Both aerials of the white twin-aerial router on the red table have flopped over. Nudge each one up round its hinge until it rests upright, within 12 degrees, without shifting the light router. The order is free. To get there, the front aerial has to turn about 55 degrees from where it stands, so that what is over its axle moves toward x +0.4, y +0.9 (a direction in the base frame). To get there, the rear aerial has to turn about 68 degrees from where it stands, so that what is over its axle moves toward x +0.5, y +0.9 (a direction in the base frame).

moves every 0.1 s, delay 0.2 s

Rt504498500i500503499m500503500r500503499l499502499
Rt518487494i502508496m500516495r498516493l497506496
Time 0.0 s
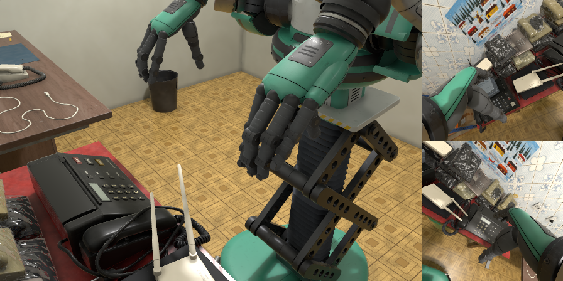C532 R482569433501600500420501440096t515488623i521606624m504606625r487607622l472604602e461539522 L522563352500600499580500560096t515512623i521394624m504394625r488393622l472396602e611563363

Rt517481491i502507497m500517495r497516493l495504497
Rt516483490i503507497m501517494r497516492l495504497
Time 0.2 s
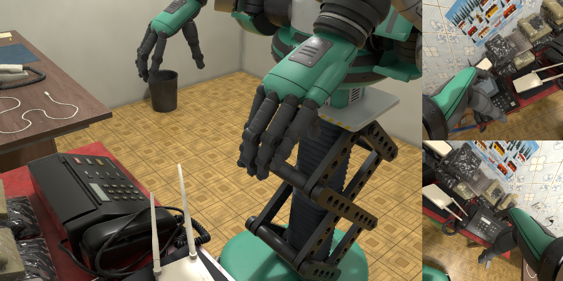C532 R482569433501600500420501440096t525481621i522609623m504615623r487616618l470607600e461539522 L522563352500600499580500560096t515512623i521394624m504394625r488393622l472396602e611563363

Rt514490492i502507497m501516492r498515490l496504497
Rt515494493i501507497m500516491r498515490
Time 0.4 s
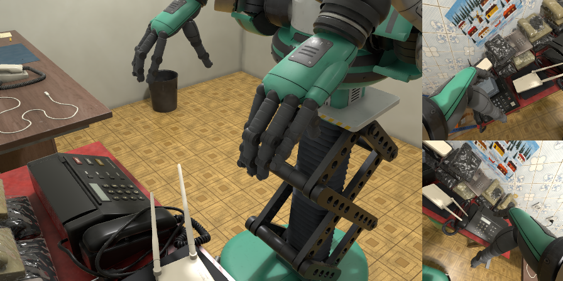C532 R482569433501600500420501440096t533474617i523611622m504624621r485623615l468607601e461539522 L522563352500600499580500560096t515512623i521394624m504394625r488393622l472396602e611563363

Rt514498495i501507496m500513492r498514489l499505496
Rt516500495i500507496m500509495r499510491l499505496
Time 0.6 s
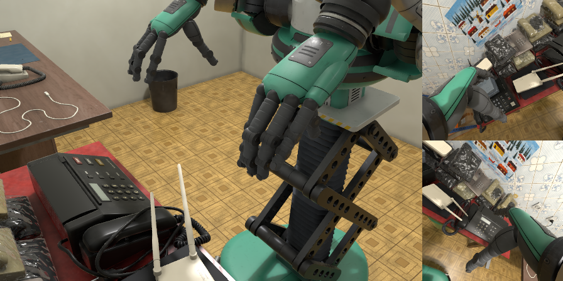C532 R482569433501600500420501440096t542468612i524616620m505634615r484633608l466609599e461539522 L522563352500600499580500560096t515512623i521394624m504394625r488393622l472396602e611563363

Rt516501494m500506496r499507493
Rt516501493i500507496m500505497l498505496
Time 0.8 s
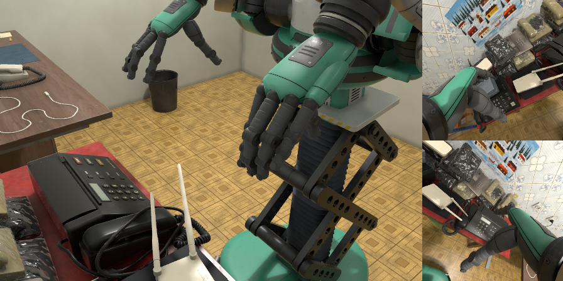C532 R482569433501600500420501440096t551469609i524618619m504641611r483641602l466610598e461539522 L522563352500600499580500560096t515512623i521394624m504394625r488393622l472396602e611563363

Rt516500491i501506496m500505497r500502498l498504496
Rt513501492i501506495m500504497l498504496
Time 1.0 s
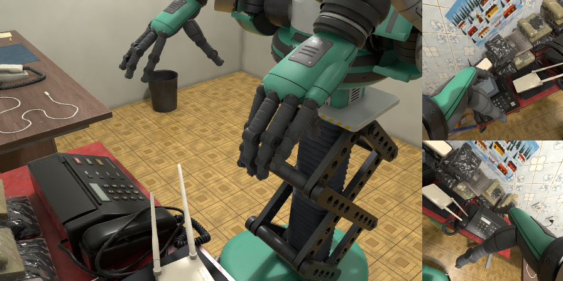C532 R482569433501600500420501440096t562470605i524622616m504644609r482644598l466613596e461539522 L522563352500600499580500560096t515512623i521394624m504394625r488393622l472396602e611563363

Rt513502492i501506495m500504497l499504496
Rt513502491i501506495m500504497
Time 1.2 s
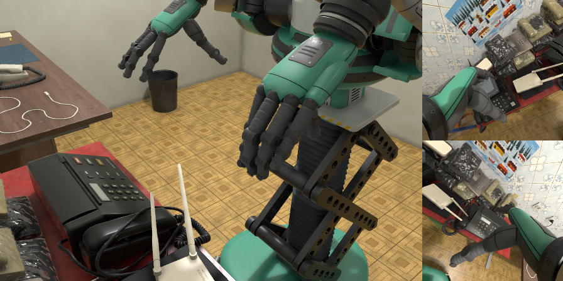C532 R482569433501600500420501440096t572471600i525625614m504647607r482645598l465614595e461539522 L522563352500600499580500560096t515512623i521394624m504394625r488393622l472396602e611563363

R503509500499501501500t511502493l499504496
R509524500499503502500t511503491i501506495m500503497l499504496
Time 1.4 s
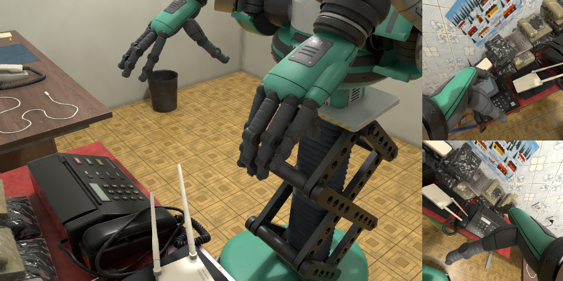C532 R482570433500600500420500440096t582473594i525627613m504651604r482645598l464616593e461539522 L522563352500600499580500560096t515512623i521394624m504394625r488393622l472396602e611563363

R514537500498505503500t512503488i500506495m500502498l498504496
R517546500497507504500t511500487i500506495l498504496
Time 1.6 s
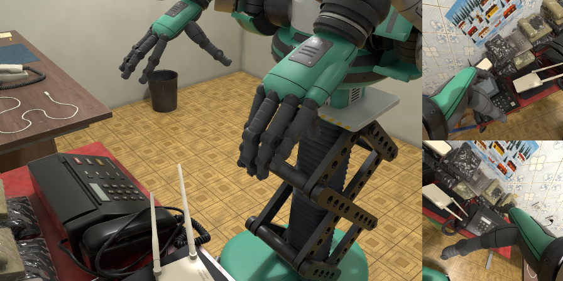C532 R485576433498600499418498443096t588477590i525628612m504652603r482645598l464618592e461541521 L522563352500600499580500560096t515512623i521394624m504394625r488393622l472396602e611563363

R519550500497507505500t508502491i500506495l498504495e500517480
R519551500498507505500t508503491i501506495l499504495e502518475
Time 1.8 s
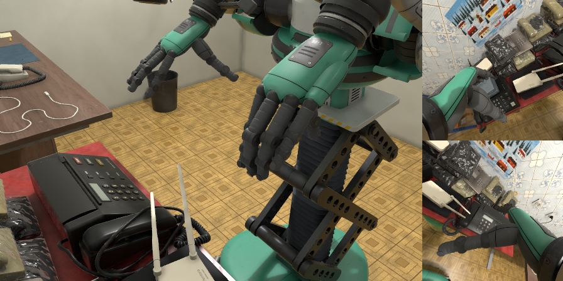C532 R488587433495600497415494447096t596478582i525630611m504653602r482645598l462620589e460545518 L522563352500600499580500560096t515512623i521394624m504394625r488393622l472396602e611563363

R519550500498507504500t509504488i501506495l499504495e503521474
R518550500497507504500i501506495l499504495e506525473
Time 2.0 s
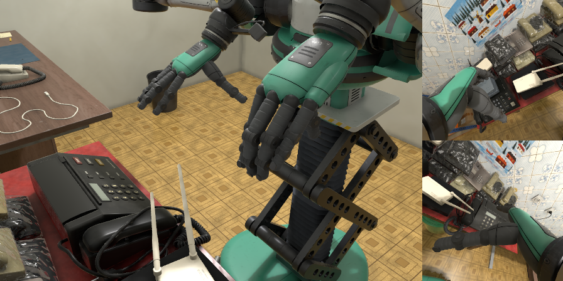C532 R492598433491600496413490452096t600480577i526633608m504653602r482645598l462622587e461549512 L522563352500600499580500560096t515512623i521394624m504394625r488393622l472396602e611563363

R517551499497506504500i500505494e508527473
R516552499498505503500i500505494e509528475
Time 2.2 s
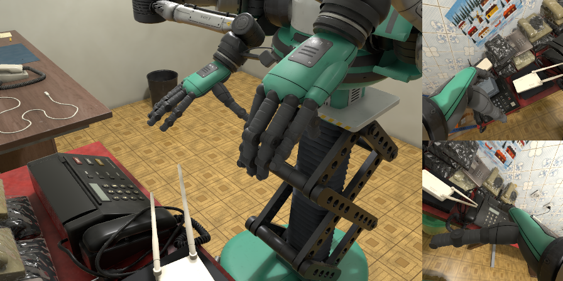C532 R496609433488599494411486457096t606482570i526636605m504653602r482645598l461625584e462554506 L522563352500600499580500560096t515512623i521394624m504394625r488393622l472396602e611563363

R512545499499503502500i500505494e509524481
R507535498i501505494
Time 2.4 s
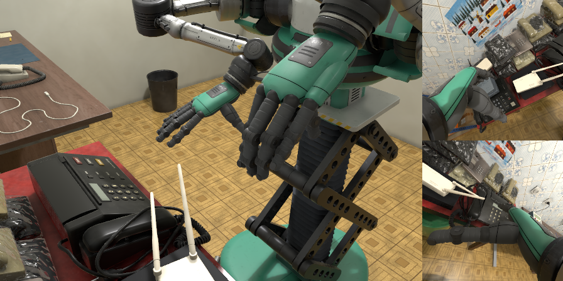C532 R499618433486599494410484460096t606483569i526637604m504653602r482645598l461625583e464560501 L522563352500600499580500560096t515512623i521394624m504394625r488393622l472396602e611563363

R504521498i501505494
R502508499i501505494
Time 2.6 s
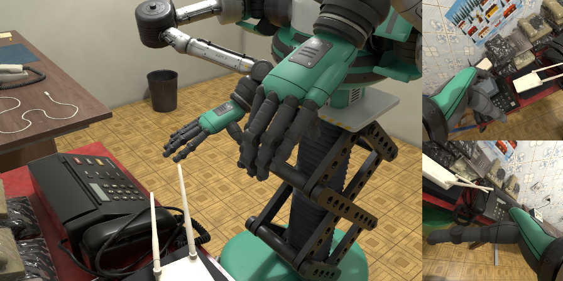C532 R500627432485599493410483461096t606483569i526639603m504653602r482645598l461625583e466565498 L522563352500600499580500560096t515512623i521394624m504394625r488393622l472396602e611563363

R500501500i501505494
Ri501505494
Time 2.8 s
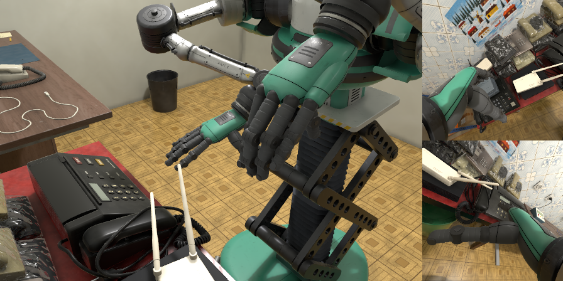C532 R501628432485599493410483460096t606483569i526640602m504653602r482645598l461625583e466566498 L522563352500600499580500560096t515512623i521394624m504394625r488393622l472396602e611563363

Ri501505494
Ri500505494
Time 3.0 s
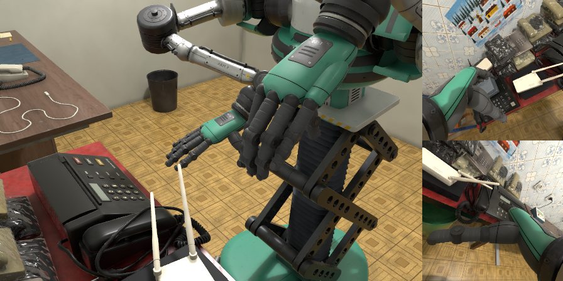C532 R501628432485599493410484460096t606483569i527642599m504653602r482645598l461625583e466566498 L522563352500600499580500560096t515512623i521394624m504394625r488393622l472396602e611563363

Ri500503496
R500499500i500500499
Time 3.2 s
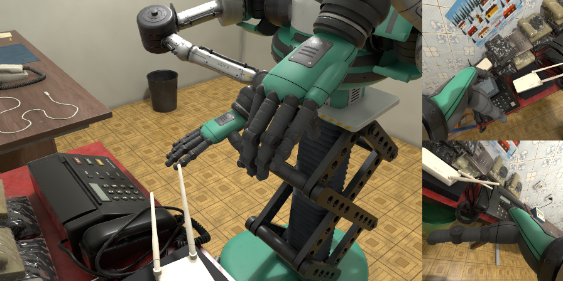C532 R501628432485599493410484460096t606483569i527646595m504653602r482645598l461625583e466566498 L522563352500600499580500560096t515512623i521394624m504394625r488393622l472396602e611563363

Ri500499501
Ri500498502
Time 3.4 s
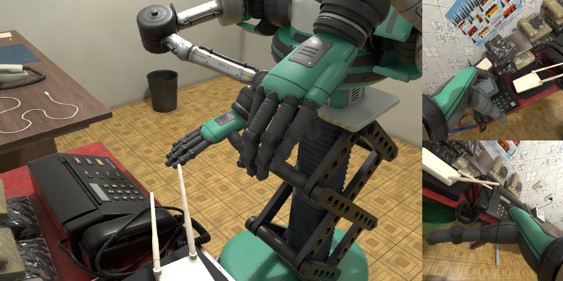C532 R501628432485599493410484460096t606483569i527646595m504653602r482645598l461625583e466566498 L522563352500600499580500560096t515512623i521394624m504394625r488393622l472396602e611563363

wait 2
R498501490
R497502480
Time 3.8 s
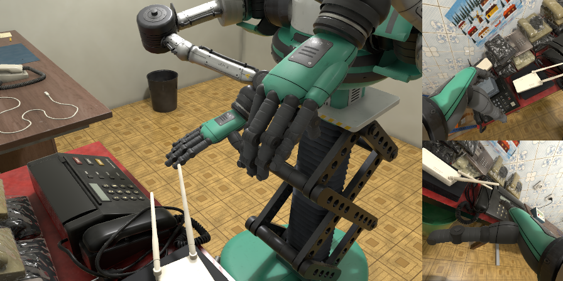C532 R501628432485599493410484460096t606483569i527644596m504653602r482645598l461625583e466566498 L522563352500600499580500560096t515512623i521394624m504394625r488393622l472396602e611563363

R498502475
R500501475
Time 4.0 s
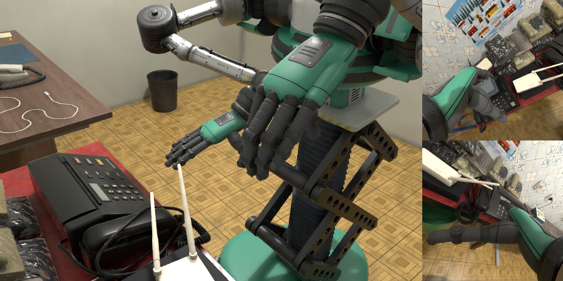C532 R500629428485599493410484460096t606483569i527644596m504653602r482645598l461625583e467566495 L522563352500600499580500560096t515512623i521394624m504394625r488393622l472396602e611563363

R501499480e507498485
R503496484
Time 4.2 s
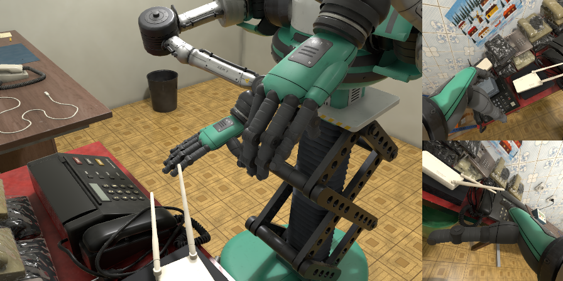C532 R500629424485599494410484460096t606483569i527644596m504653602r482645598l461625583e469567492 L522563352500600499580500560096t515512623i521394624m504394625r488393622l472396602e611563363

R503490487
R502486488
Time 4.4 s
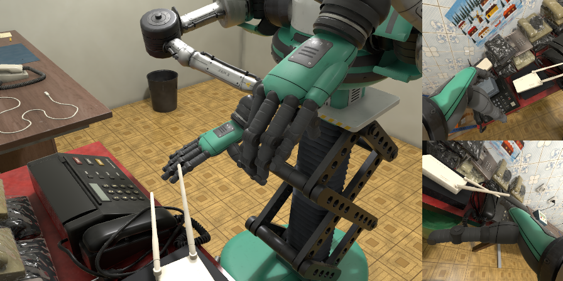C532 R500629419485599494410484460096t606483569i527644596m504653602r482645598l461625583e470566489 L522563352500600499580500560096t515512623i521394624m504394625r488393622l472396602e611563363

R502483486
R503482484
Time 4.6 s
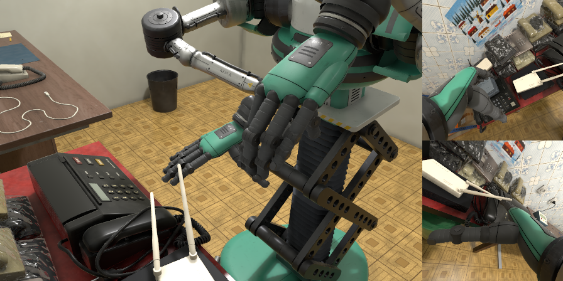C532 R501626417485599494410484460096t606483569i527643597m504653602r482645598l461625583e471565488 L522563352500600499580500560096t515512623i521394624m504394625r488393622l472396602e611563363

R504482482
R504483480
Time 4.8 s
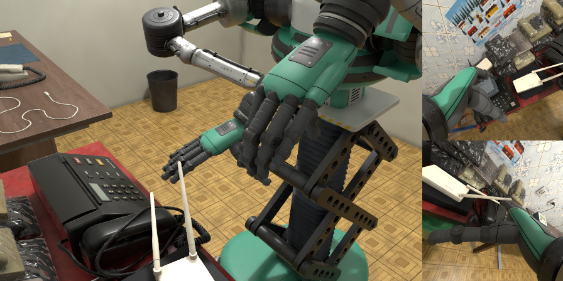C532 R501622412485599493410484460096t606483569i527643597m504653602r482645598l461625583e472564485 L522563352500600499580500560096t515512623i521394624m504394625r488393622l472396602e611563363

R504485478e510491484
R504487477
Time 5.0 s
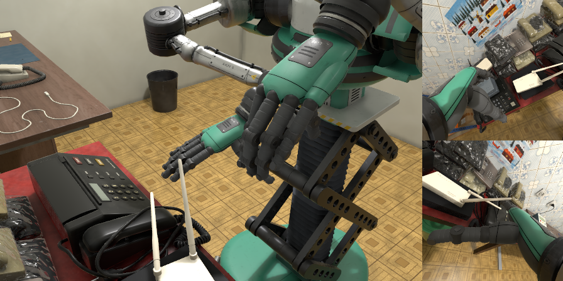C532 R502619409485599493410484460096t606483569i527643597m504653602r482645598l461625583e473563482 L522563352500600499580500560096t515512623i521394624m504394625r488393622l472396602e611563363

R504489476
R504492476
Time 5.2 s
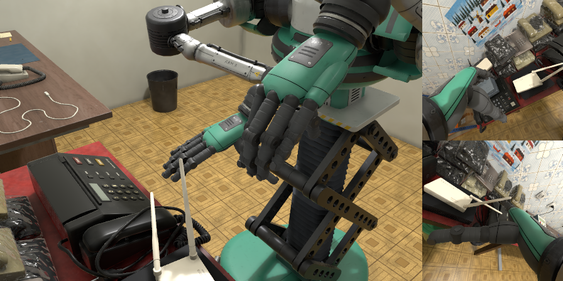C532 R503615403485599494410484460096t606483569i527643597m504653602r482645598l461625583e476561479 L522563352500600499580500560096t515512623i521394624m504394625r488393622l472396602e611563363

R503494477
R503495479
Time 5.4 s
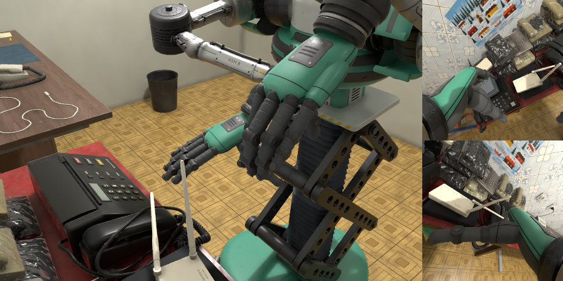C532 R504613397485599494410484460096t606483569i527643597m504653602r482645598l461625583e478560475 L522563352500600499580500560096t515512623i521394624m504394625r488393622l472396602e611563363

R502497483e510507490
R502499487e508510493
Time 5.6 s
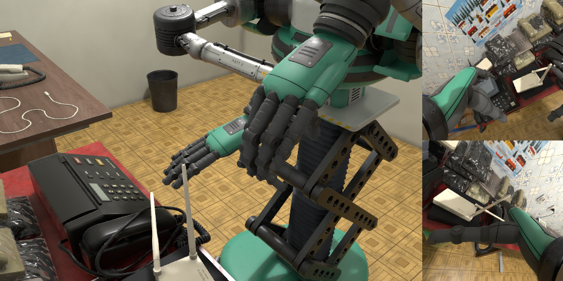C532 R504613394485599494410484460096t606483569i527643597m504653602r482645598l461625583e481560472 L522563352500600499580500560096t515512623i521394624m504394625r488393622l472396602e611563363

R501500493e505506496
hold
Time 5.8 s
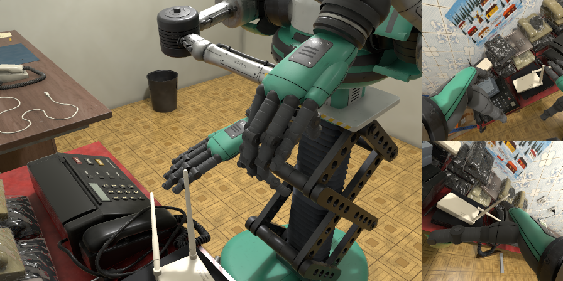C532 R505612390485599494410484460096t606483569i527644597m504653602r482645598l461625583e483562471 L522563352500600499580500560096t515512623i521394624m504394625r488393622l472396602e611563363

hold
hold
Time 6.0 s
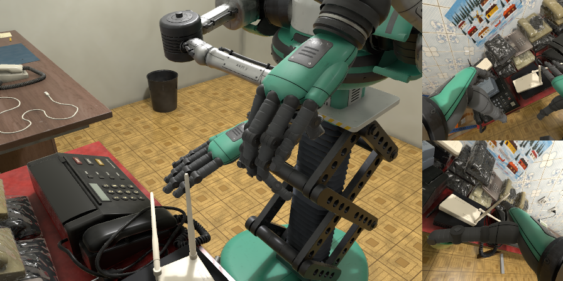C532 R505612389485599494410484460096t606483569i527643597m504653602r482645598l461625583e483563470 L522563352500600499580500560096t515512623i521394624m504394625r488393622l472396602e611563363

hold
R499504515499500503500
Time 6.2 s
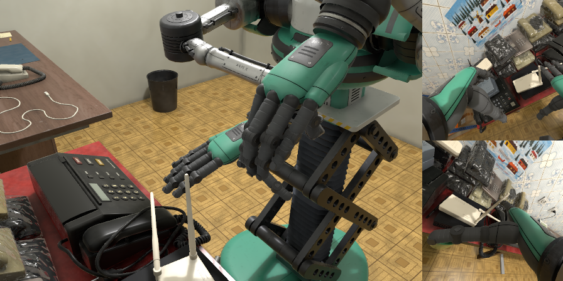C532 R505612389485599493410483460096t606483569i527643597m504653602r482645598l461625583e483563470 L522563352500600499580500560096t515512623i521394624m504394625r488393622l472396602e611563363

R498509529498500505500
R496515539497499507500 L500499501
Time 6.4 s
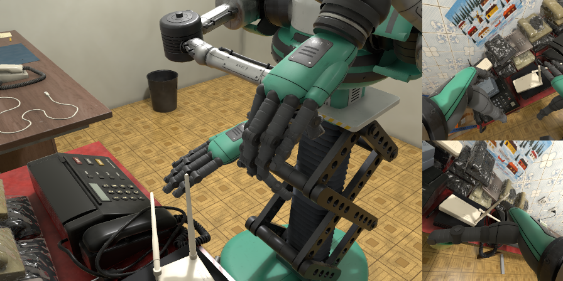C532 R505613391483598493410481460096t606483569i527643597m504653602r482645598l461625583e482563472 L522563352500600499580500560096t515512623i521394624m504394625r488393622l472396602e611563363

R494522543497499508500
R493529541497499508500e487509520
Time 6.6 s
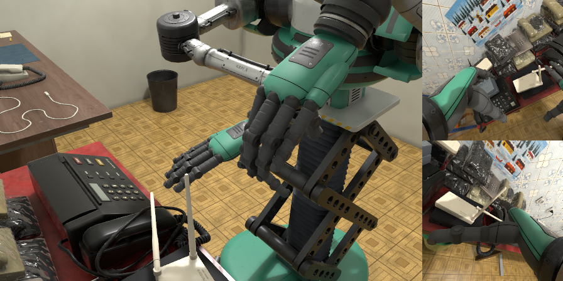C532 R504615397480597491411478461096t606483569i527643597m504653602r482645598l461625583e478565476 L522563352500600500580500560096t515512623i521394624m504394625r488393622l472396602e611563363

R492534537497500508500e490509518
R489538530497500507500e493512515
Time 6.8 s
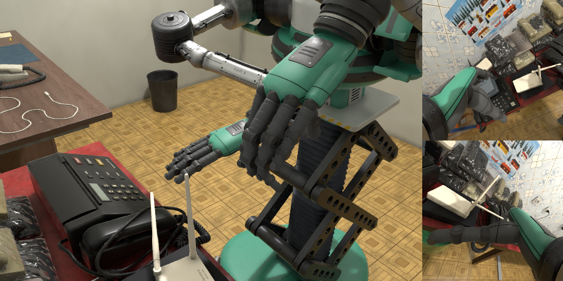C532 R502620406474596488413471460096t606483569i527643597m504653602r482645598l461625583e475567481 L522563352500600499580500560096t515512623i521394624m504394625r488393622l472396602e611563363

R487539523498500505500e496514513
R487534512500500503500e498512508
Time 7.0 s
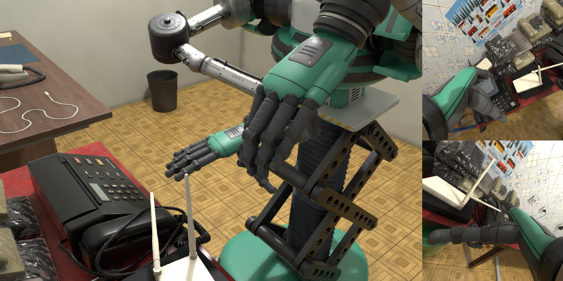C532 R500628414468594485415465461096t606483569i527643597m504653602r482645598l461625583e474569484 L522563352500600499580500560096t515512623i521394624m504394625r488393622l472396602e611563363

R489525503500500501500e500508504
R494514499
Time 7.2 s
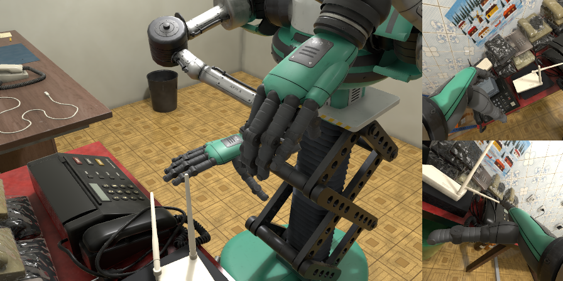C532 R497636418465592484416462461096t606483569i527643597m504653602r482645598l461625583e473572486 L522563352500600499580500560096t515512623i521394624m504394625r488393622l472396602e611563363

hold
hold
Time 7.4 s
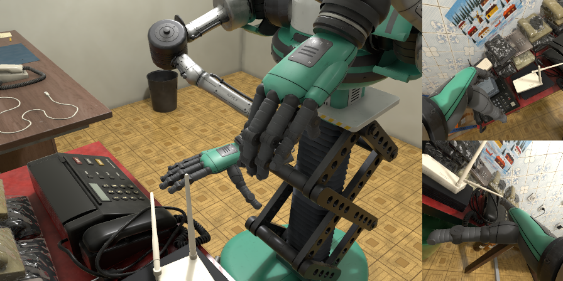C532 R495641418465592484416461461096t606483569i527643597m504653602r482645598l461625583e473573487 L522563352500600499580500560096t515512623i521394624m504394625r488393622l472396602e611563363

hold
hold
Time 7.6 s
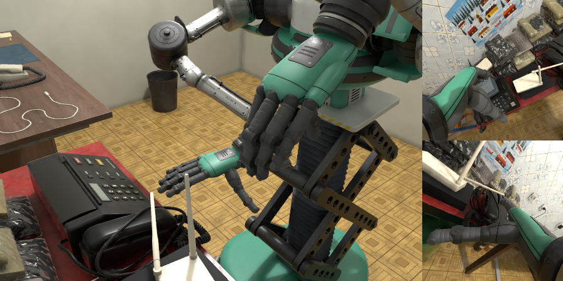C532 R495641418465592484416461461096t606483569i527643597m504653602r482645598l461625583e473573487 L522563352500600499580500560096t515512623i521394624m504394625r488393622l472396602e611563363

R489501497
R478503493
R473504490
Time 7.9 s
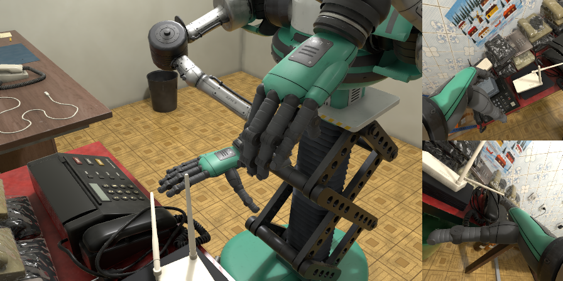C532 R493642418465592484416461461096t606483569i527643597m504653602r482645598l461625583e473573487 L522563352500600499580500560096t515512623i521394624m504394625r488393622l472396602e611563363

R475504488e496494504
R485503485
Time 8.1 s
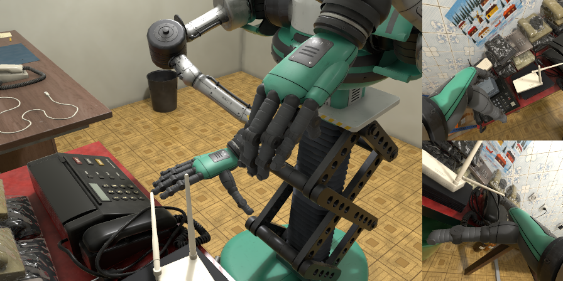C532 R489642416465592484416461461096t606483569i527643597m504653602r482645598l461625583e472572489 L522563352500600499580500560096t515512623i521394624m504394625r488393622l472396602e611563363

R495500484500499500500
R501493488501498498500
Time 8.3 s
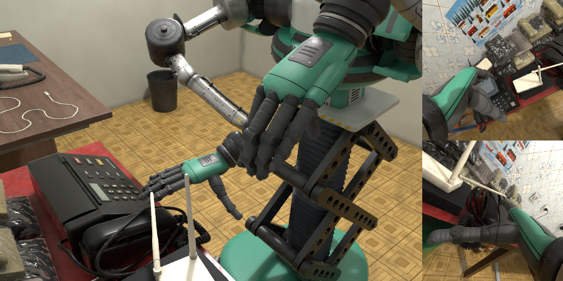C532 R483643412465592484416461461096t606483569i527643597m504653602r482645598l461625583e472571489 L521563352500600499580500560096t515512623i521394624m504394625r488393622l472396602e611563363

R501485492501496497500
R502478494501494496500
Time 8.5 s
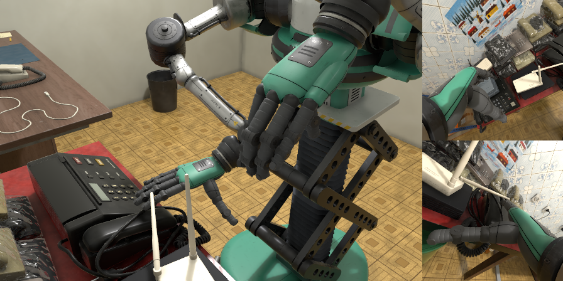C532 R483643409466593484416463460096t606483569i527643597m504653602r482645598l461625583e472571488 L522563352500600499580500560096t515512623i521394624m504394625r488393622l472396602e611563363

R502474494502493495500e492480506
R502472491503493495500
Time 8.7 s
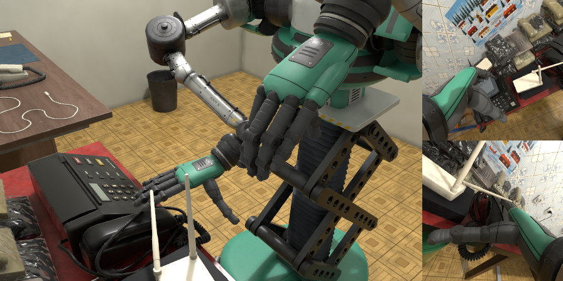C532 R484640408468594484417465457096t606483569i527643597m504653602r482645598l461625583e471568489 L522563352500600499580500560096t515512623i521394624m504394625r488393622l472396602e611563363

R502472489504492495500
R501474486504491494500
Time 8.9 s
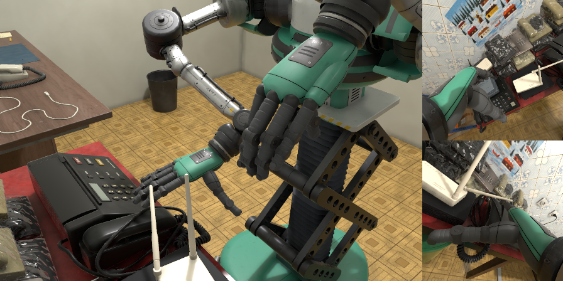C532 R484634407473595484418469452096t606483569i527643597m504653602r482645598l461625583e469563490 L522563352500600499580500560096t515512623i521394624m504394625r488393622l472396602e611563363

R500475483504491494500
R500478480504491494500e499483498
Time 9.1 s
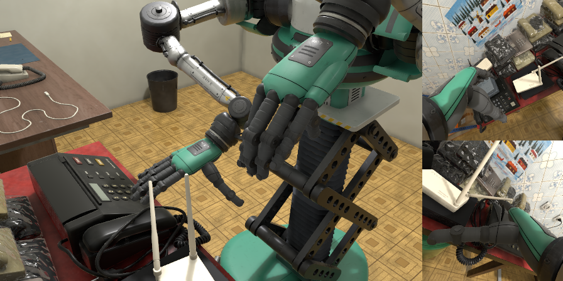C532 R485628404478596486420474446096t606483569i527643597m504653602r482645598l461625583e468560491 L522563352500600499580500560096t515512623i521394624m504394625r488393622l472396602e611563363

R499480478504491494500
R499484478505492495500
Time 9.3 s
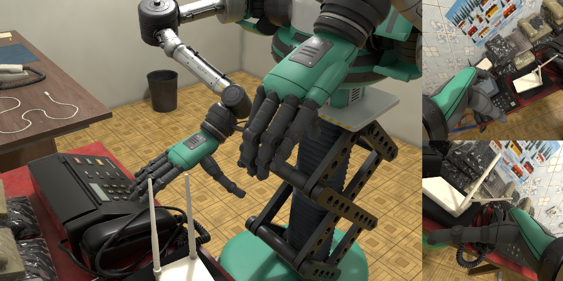C532 R485623400483598488423479440096t606483569i527643597m504653602r482645598l461625583e468557491 L522563352500600499580500560096t515512623i521394624m504394625r488393622l472396602e611563363

R499488479504492495500
R499491482503493496500
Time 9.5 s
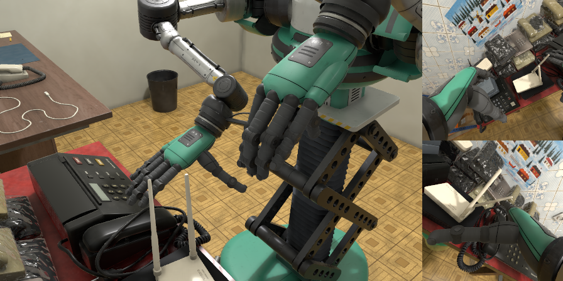C532 R485619395488599490426485434096t606483569i527643597m504653602r482645598l461625583e468554489 L522563352500600499580500560096t515512623i521394624m504394625r488393622l472396602e611563363

R499494487503495497500
R500497493
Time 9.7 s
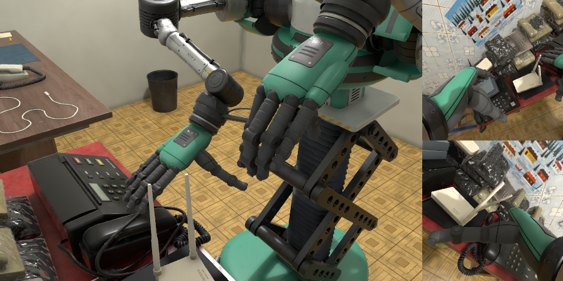C532 R485616390493600493431490429096t606483569i527643597m504653602r482645598l461625583e469554488 L522563352500600499580500560096t515512623i521394624m504394625r488393622l472396602e611563363

hold
R500500500
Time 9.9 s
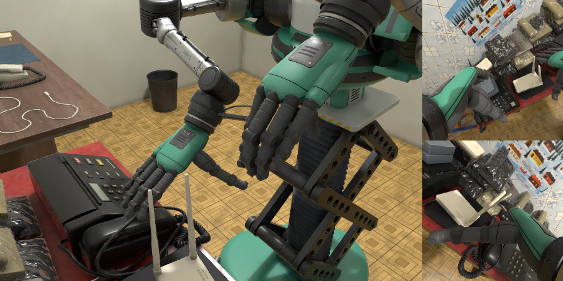C532 R485616388495600495432493427096t606483569i527643597m504653602r482645598l461625583e470553486 L522563352500600499580500560096t515512623i521394624m504394625r488393622l472396602e611563363

hold
hold
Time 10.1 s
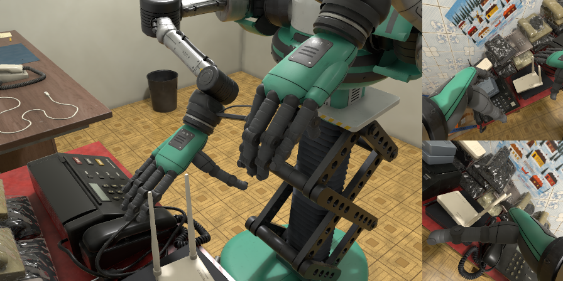C532 R485616388495600495432492427096t606483569i527643597m504653602r482645598l461625583e470553486 L522563352500600499580500560096t515512623i521394624m504394625r488393622l472396602e611563363

hold
R498498513
R497496527
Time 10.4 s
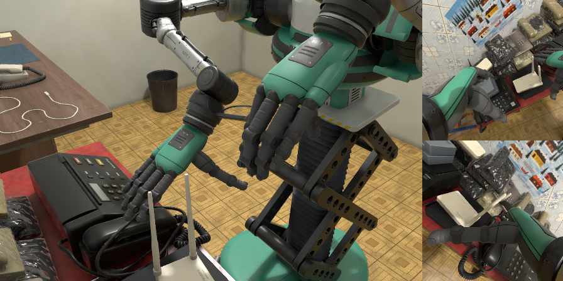C532 R485616388495600495432492427096t606483569i527643597m504653602r482645598l461625583e470553486 L522563352500600499580500560096t515512623i521394624m504394625r488393622l472396602e611563363

R495491538e485491532
R495487543e485488538
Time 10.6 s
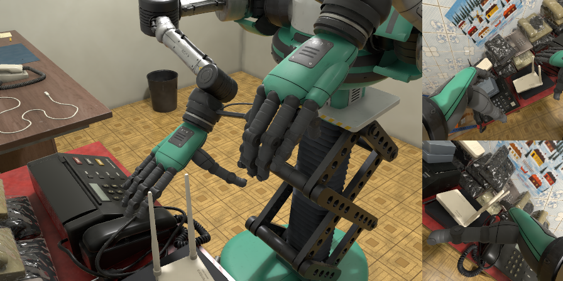C532 R484614396494600494432492427096t606483569i527643597m504653602r482645598l461625583e467553491 L522563352500600500580500560096t515512623i521394624m504394625r488393622l472396602e611563363

R496483544e487488540
R498481541e491488537
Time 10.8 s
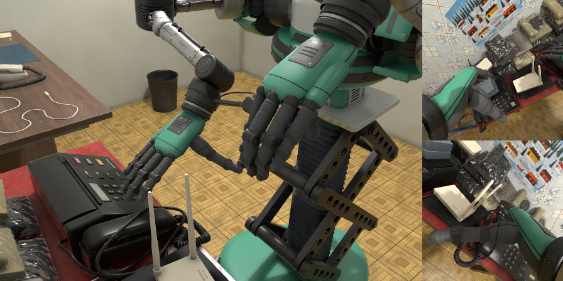C532 R483611405494600494432492427096t606483569i527643597m504653602r482645598l461625583e464550499 L522563352500600499580500560096t515512623i521394624m504394625r488393622l472396602e611563363

R499483533
R499486523
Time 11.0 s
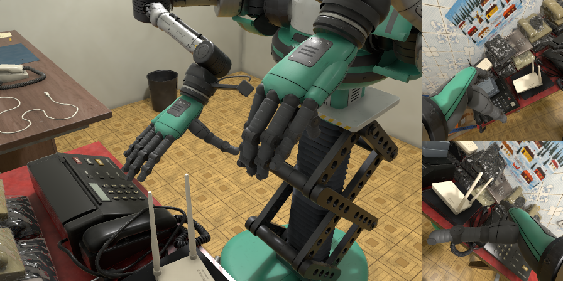C532 R482607414494600494432492427096t606483569i527643597m504653602r482645598l461625583e462548508 L522563352500600499580500560096t515512623i521394624m504394625r488393622l472396602e611563363

R500493512
hold
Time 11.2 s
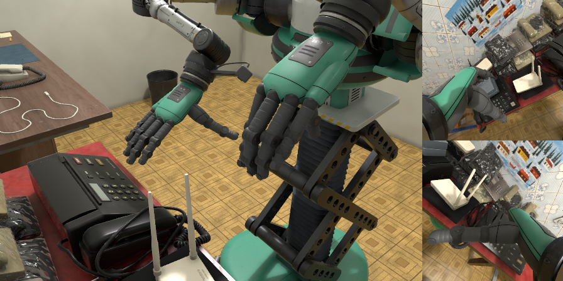C532 R482605418494600494432492427096t606483569i527643597m504653602r482645598l461625583e461546513 L522563352500600499580500560096t515512623i521394624m504394625r488393622l472396602e611563363

hold
hold
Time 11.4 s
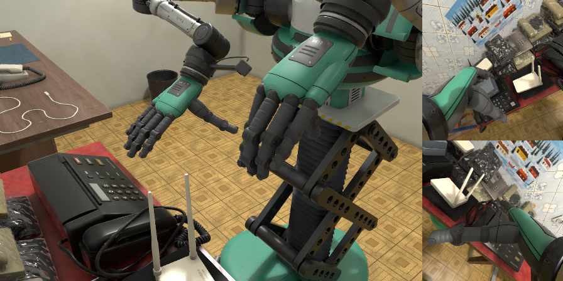C532 R482605418495600494432492427096t606483569i527643597m504653602r482645598l461625583e461546514 L522563352500600499580500560096t515512623i521394624m504394625r488393622l472396602e611563363

hold
hold
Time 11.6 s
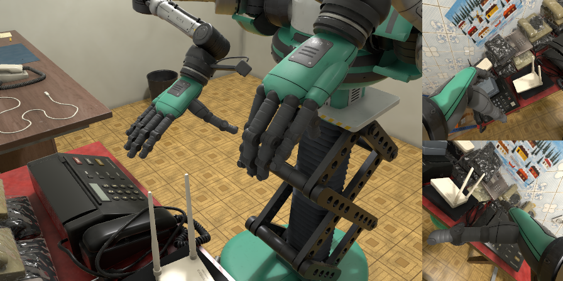C532 R482605418495600495432492427096t606483569i527643597m504653602r482645598l461625583e461546514 L522563352500600499580500560096t515512623i521394624m504394625r488393622l472396602e611563363

hold
hold
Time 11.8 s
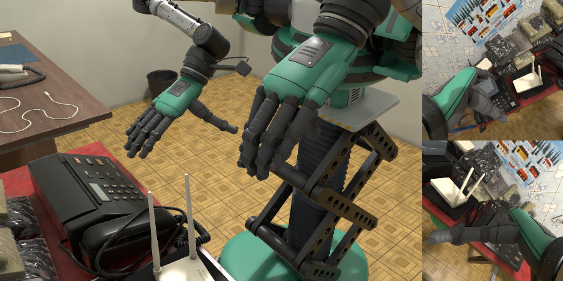C532 R482605418495600495432492427096t606483569i527643597m504653602r482645598l461625583e461546514 L522563352500600499580500560096t515512623i521394624m504394625r488393622l472396602e611563363

hold
hold
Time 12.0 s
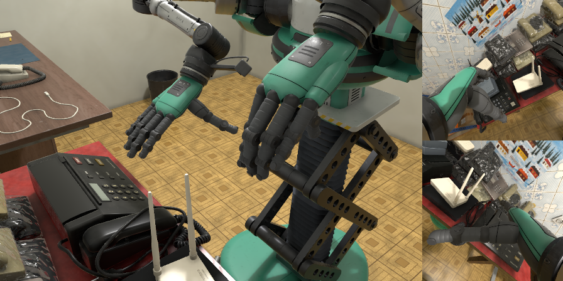C532 R482605418495600495432492427096t606483569i527643597m504653602r482645598l461625583e461546514 L522563352500600499580500560096t515512623i521394624m504394625r488393622l472396602e611563363

hold
hold
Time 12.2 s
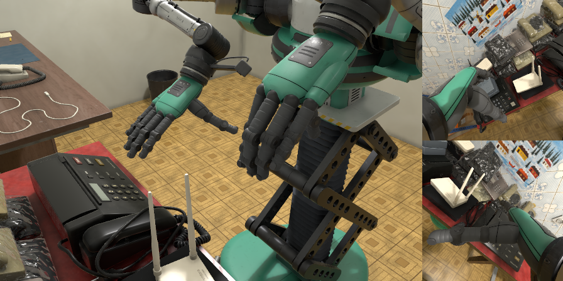C532 R482605418495600495432492427096t606483569i527643597m504653602r482645598l461625583e461546514 L522563352500600499580500560096t515512623i521394624m504394625r488393622l472396602e611563363

done
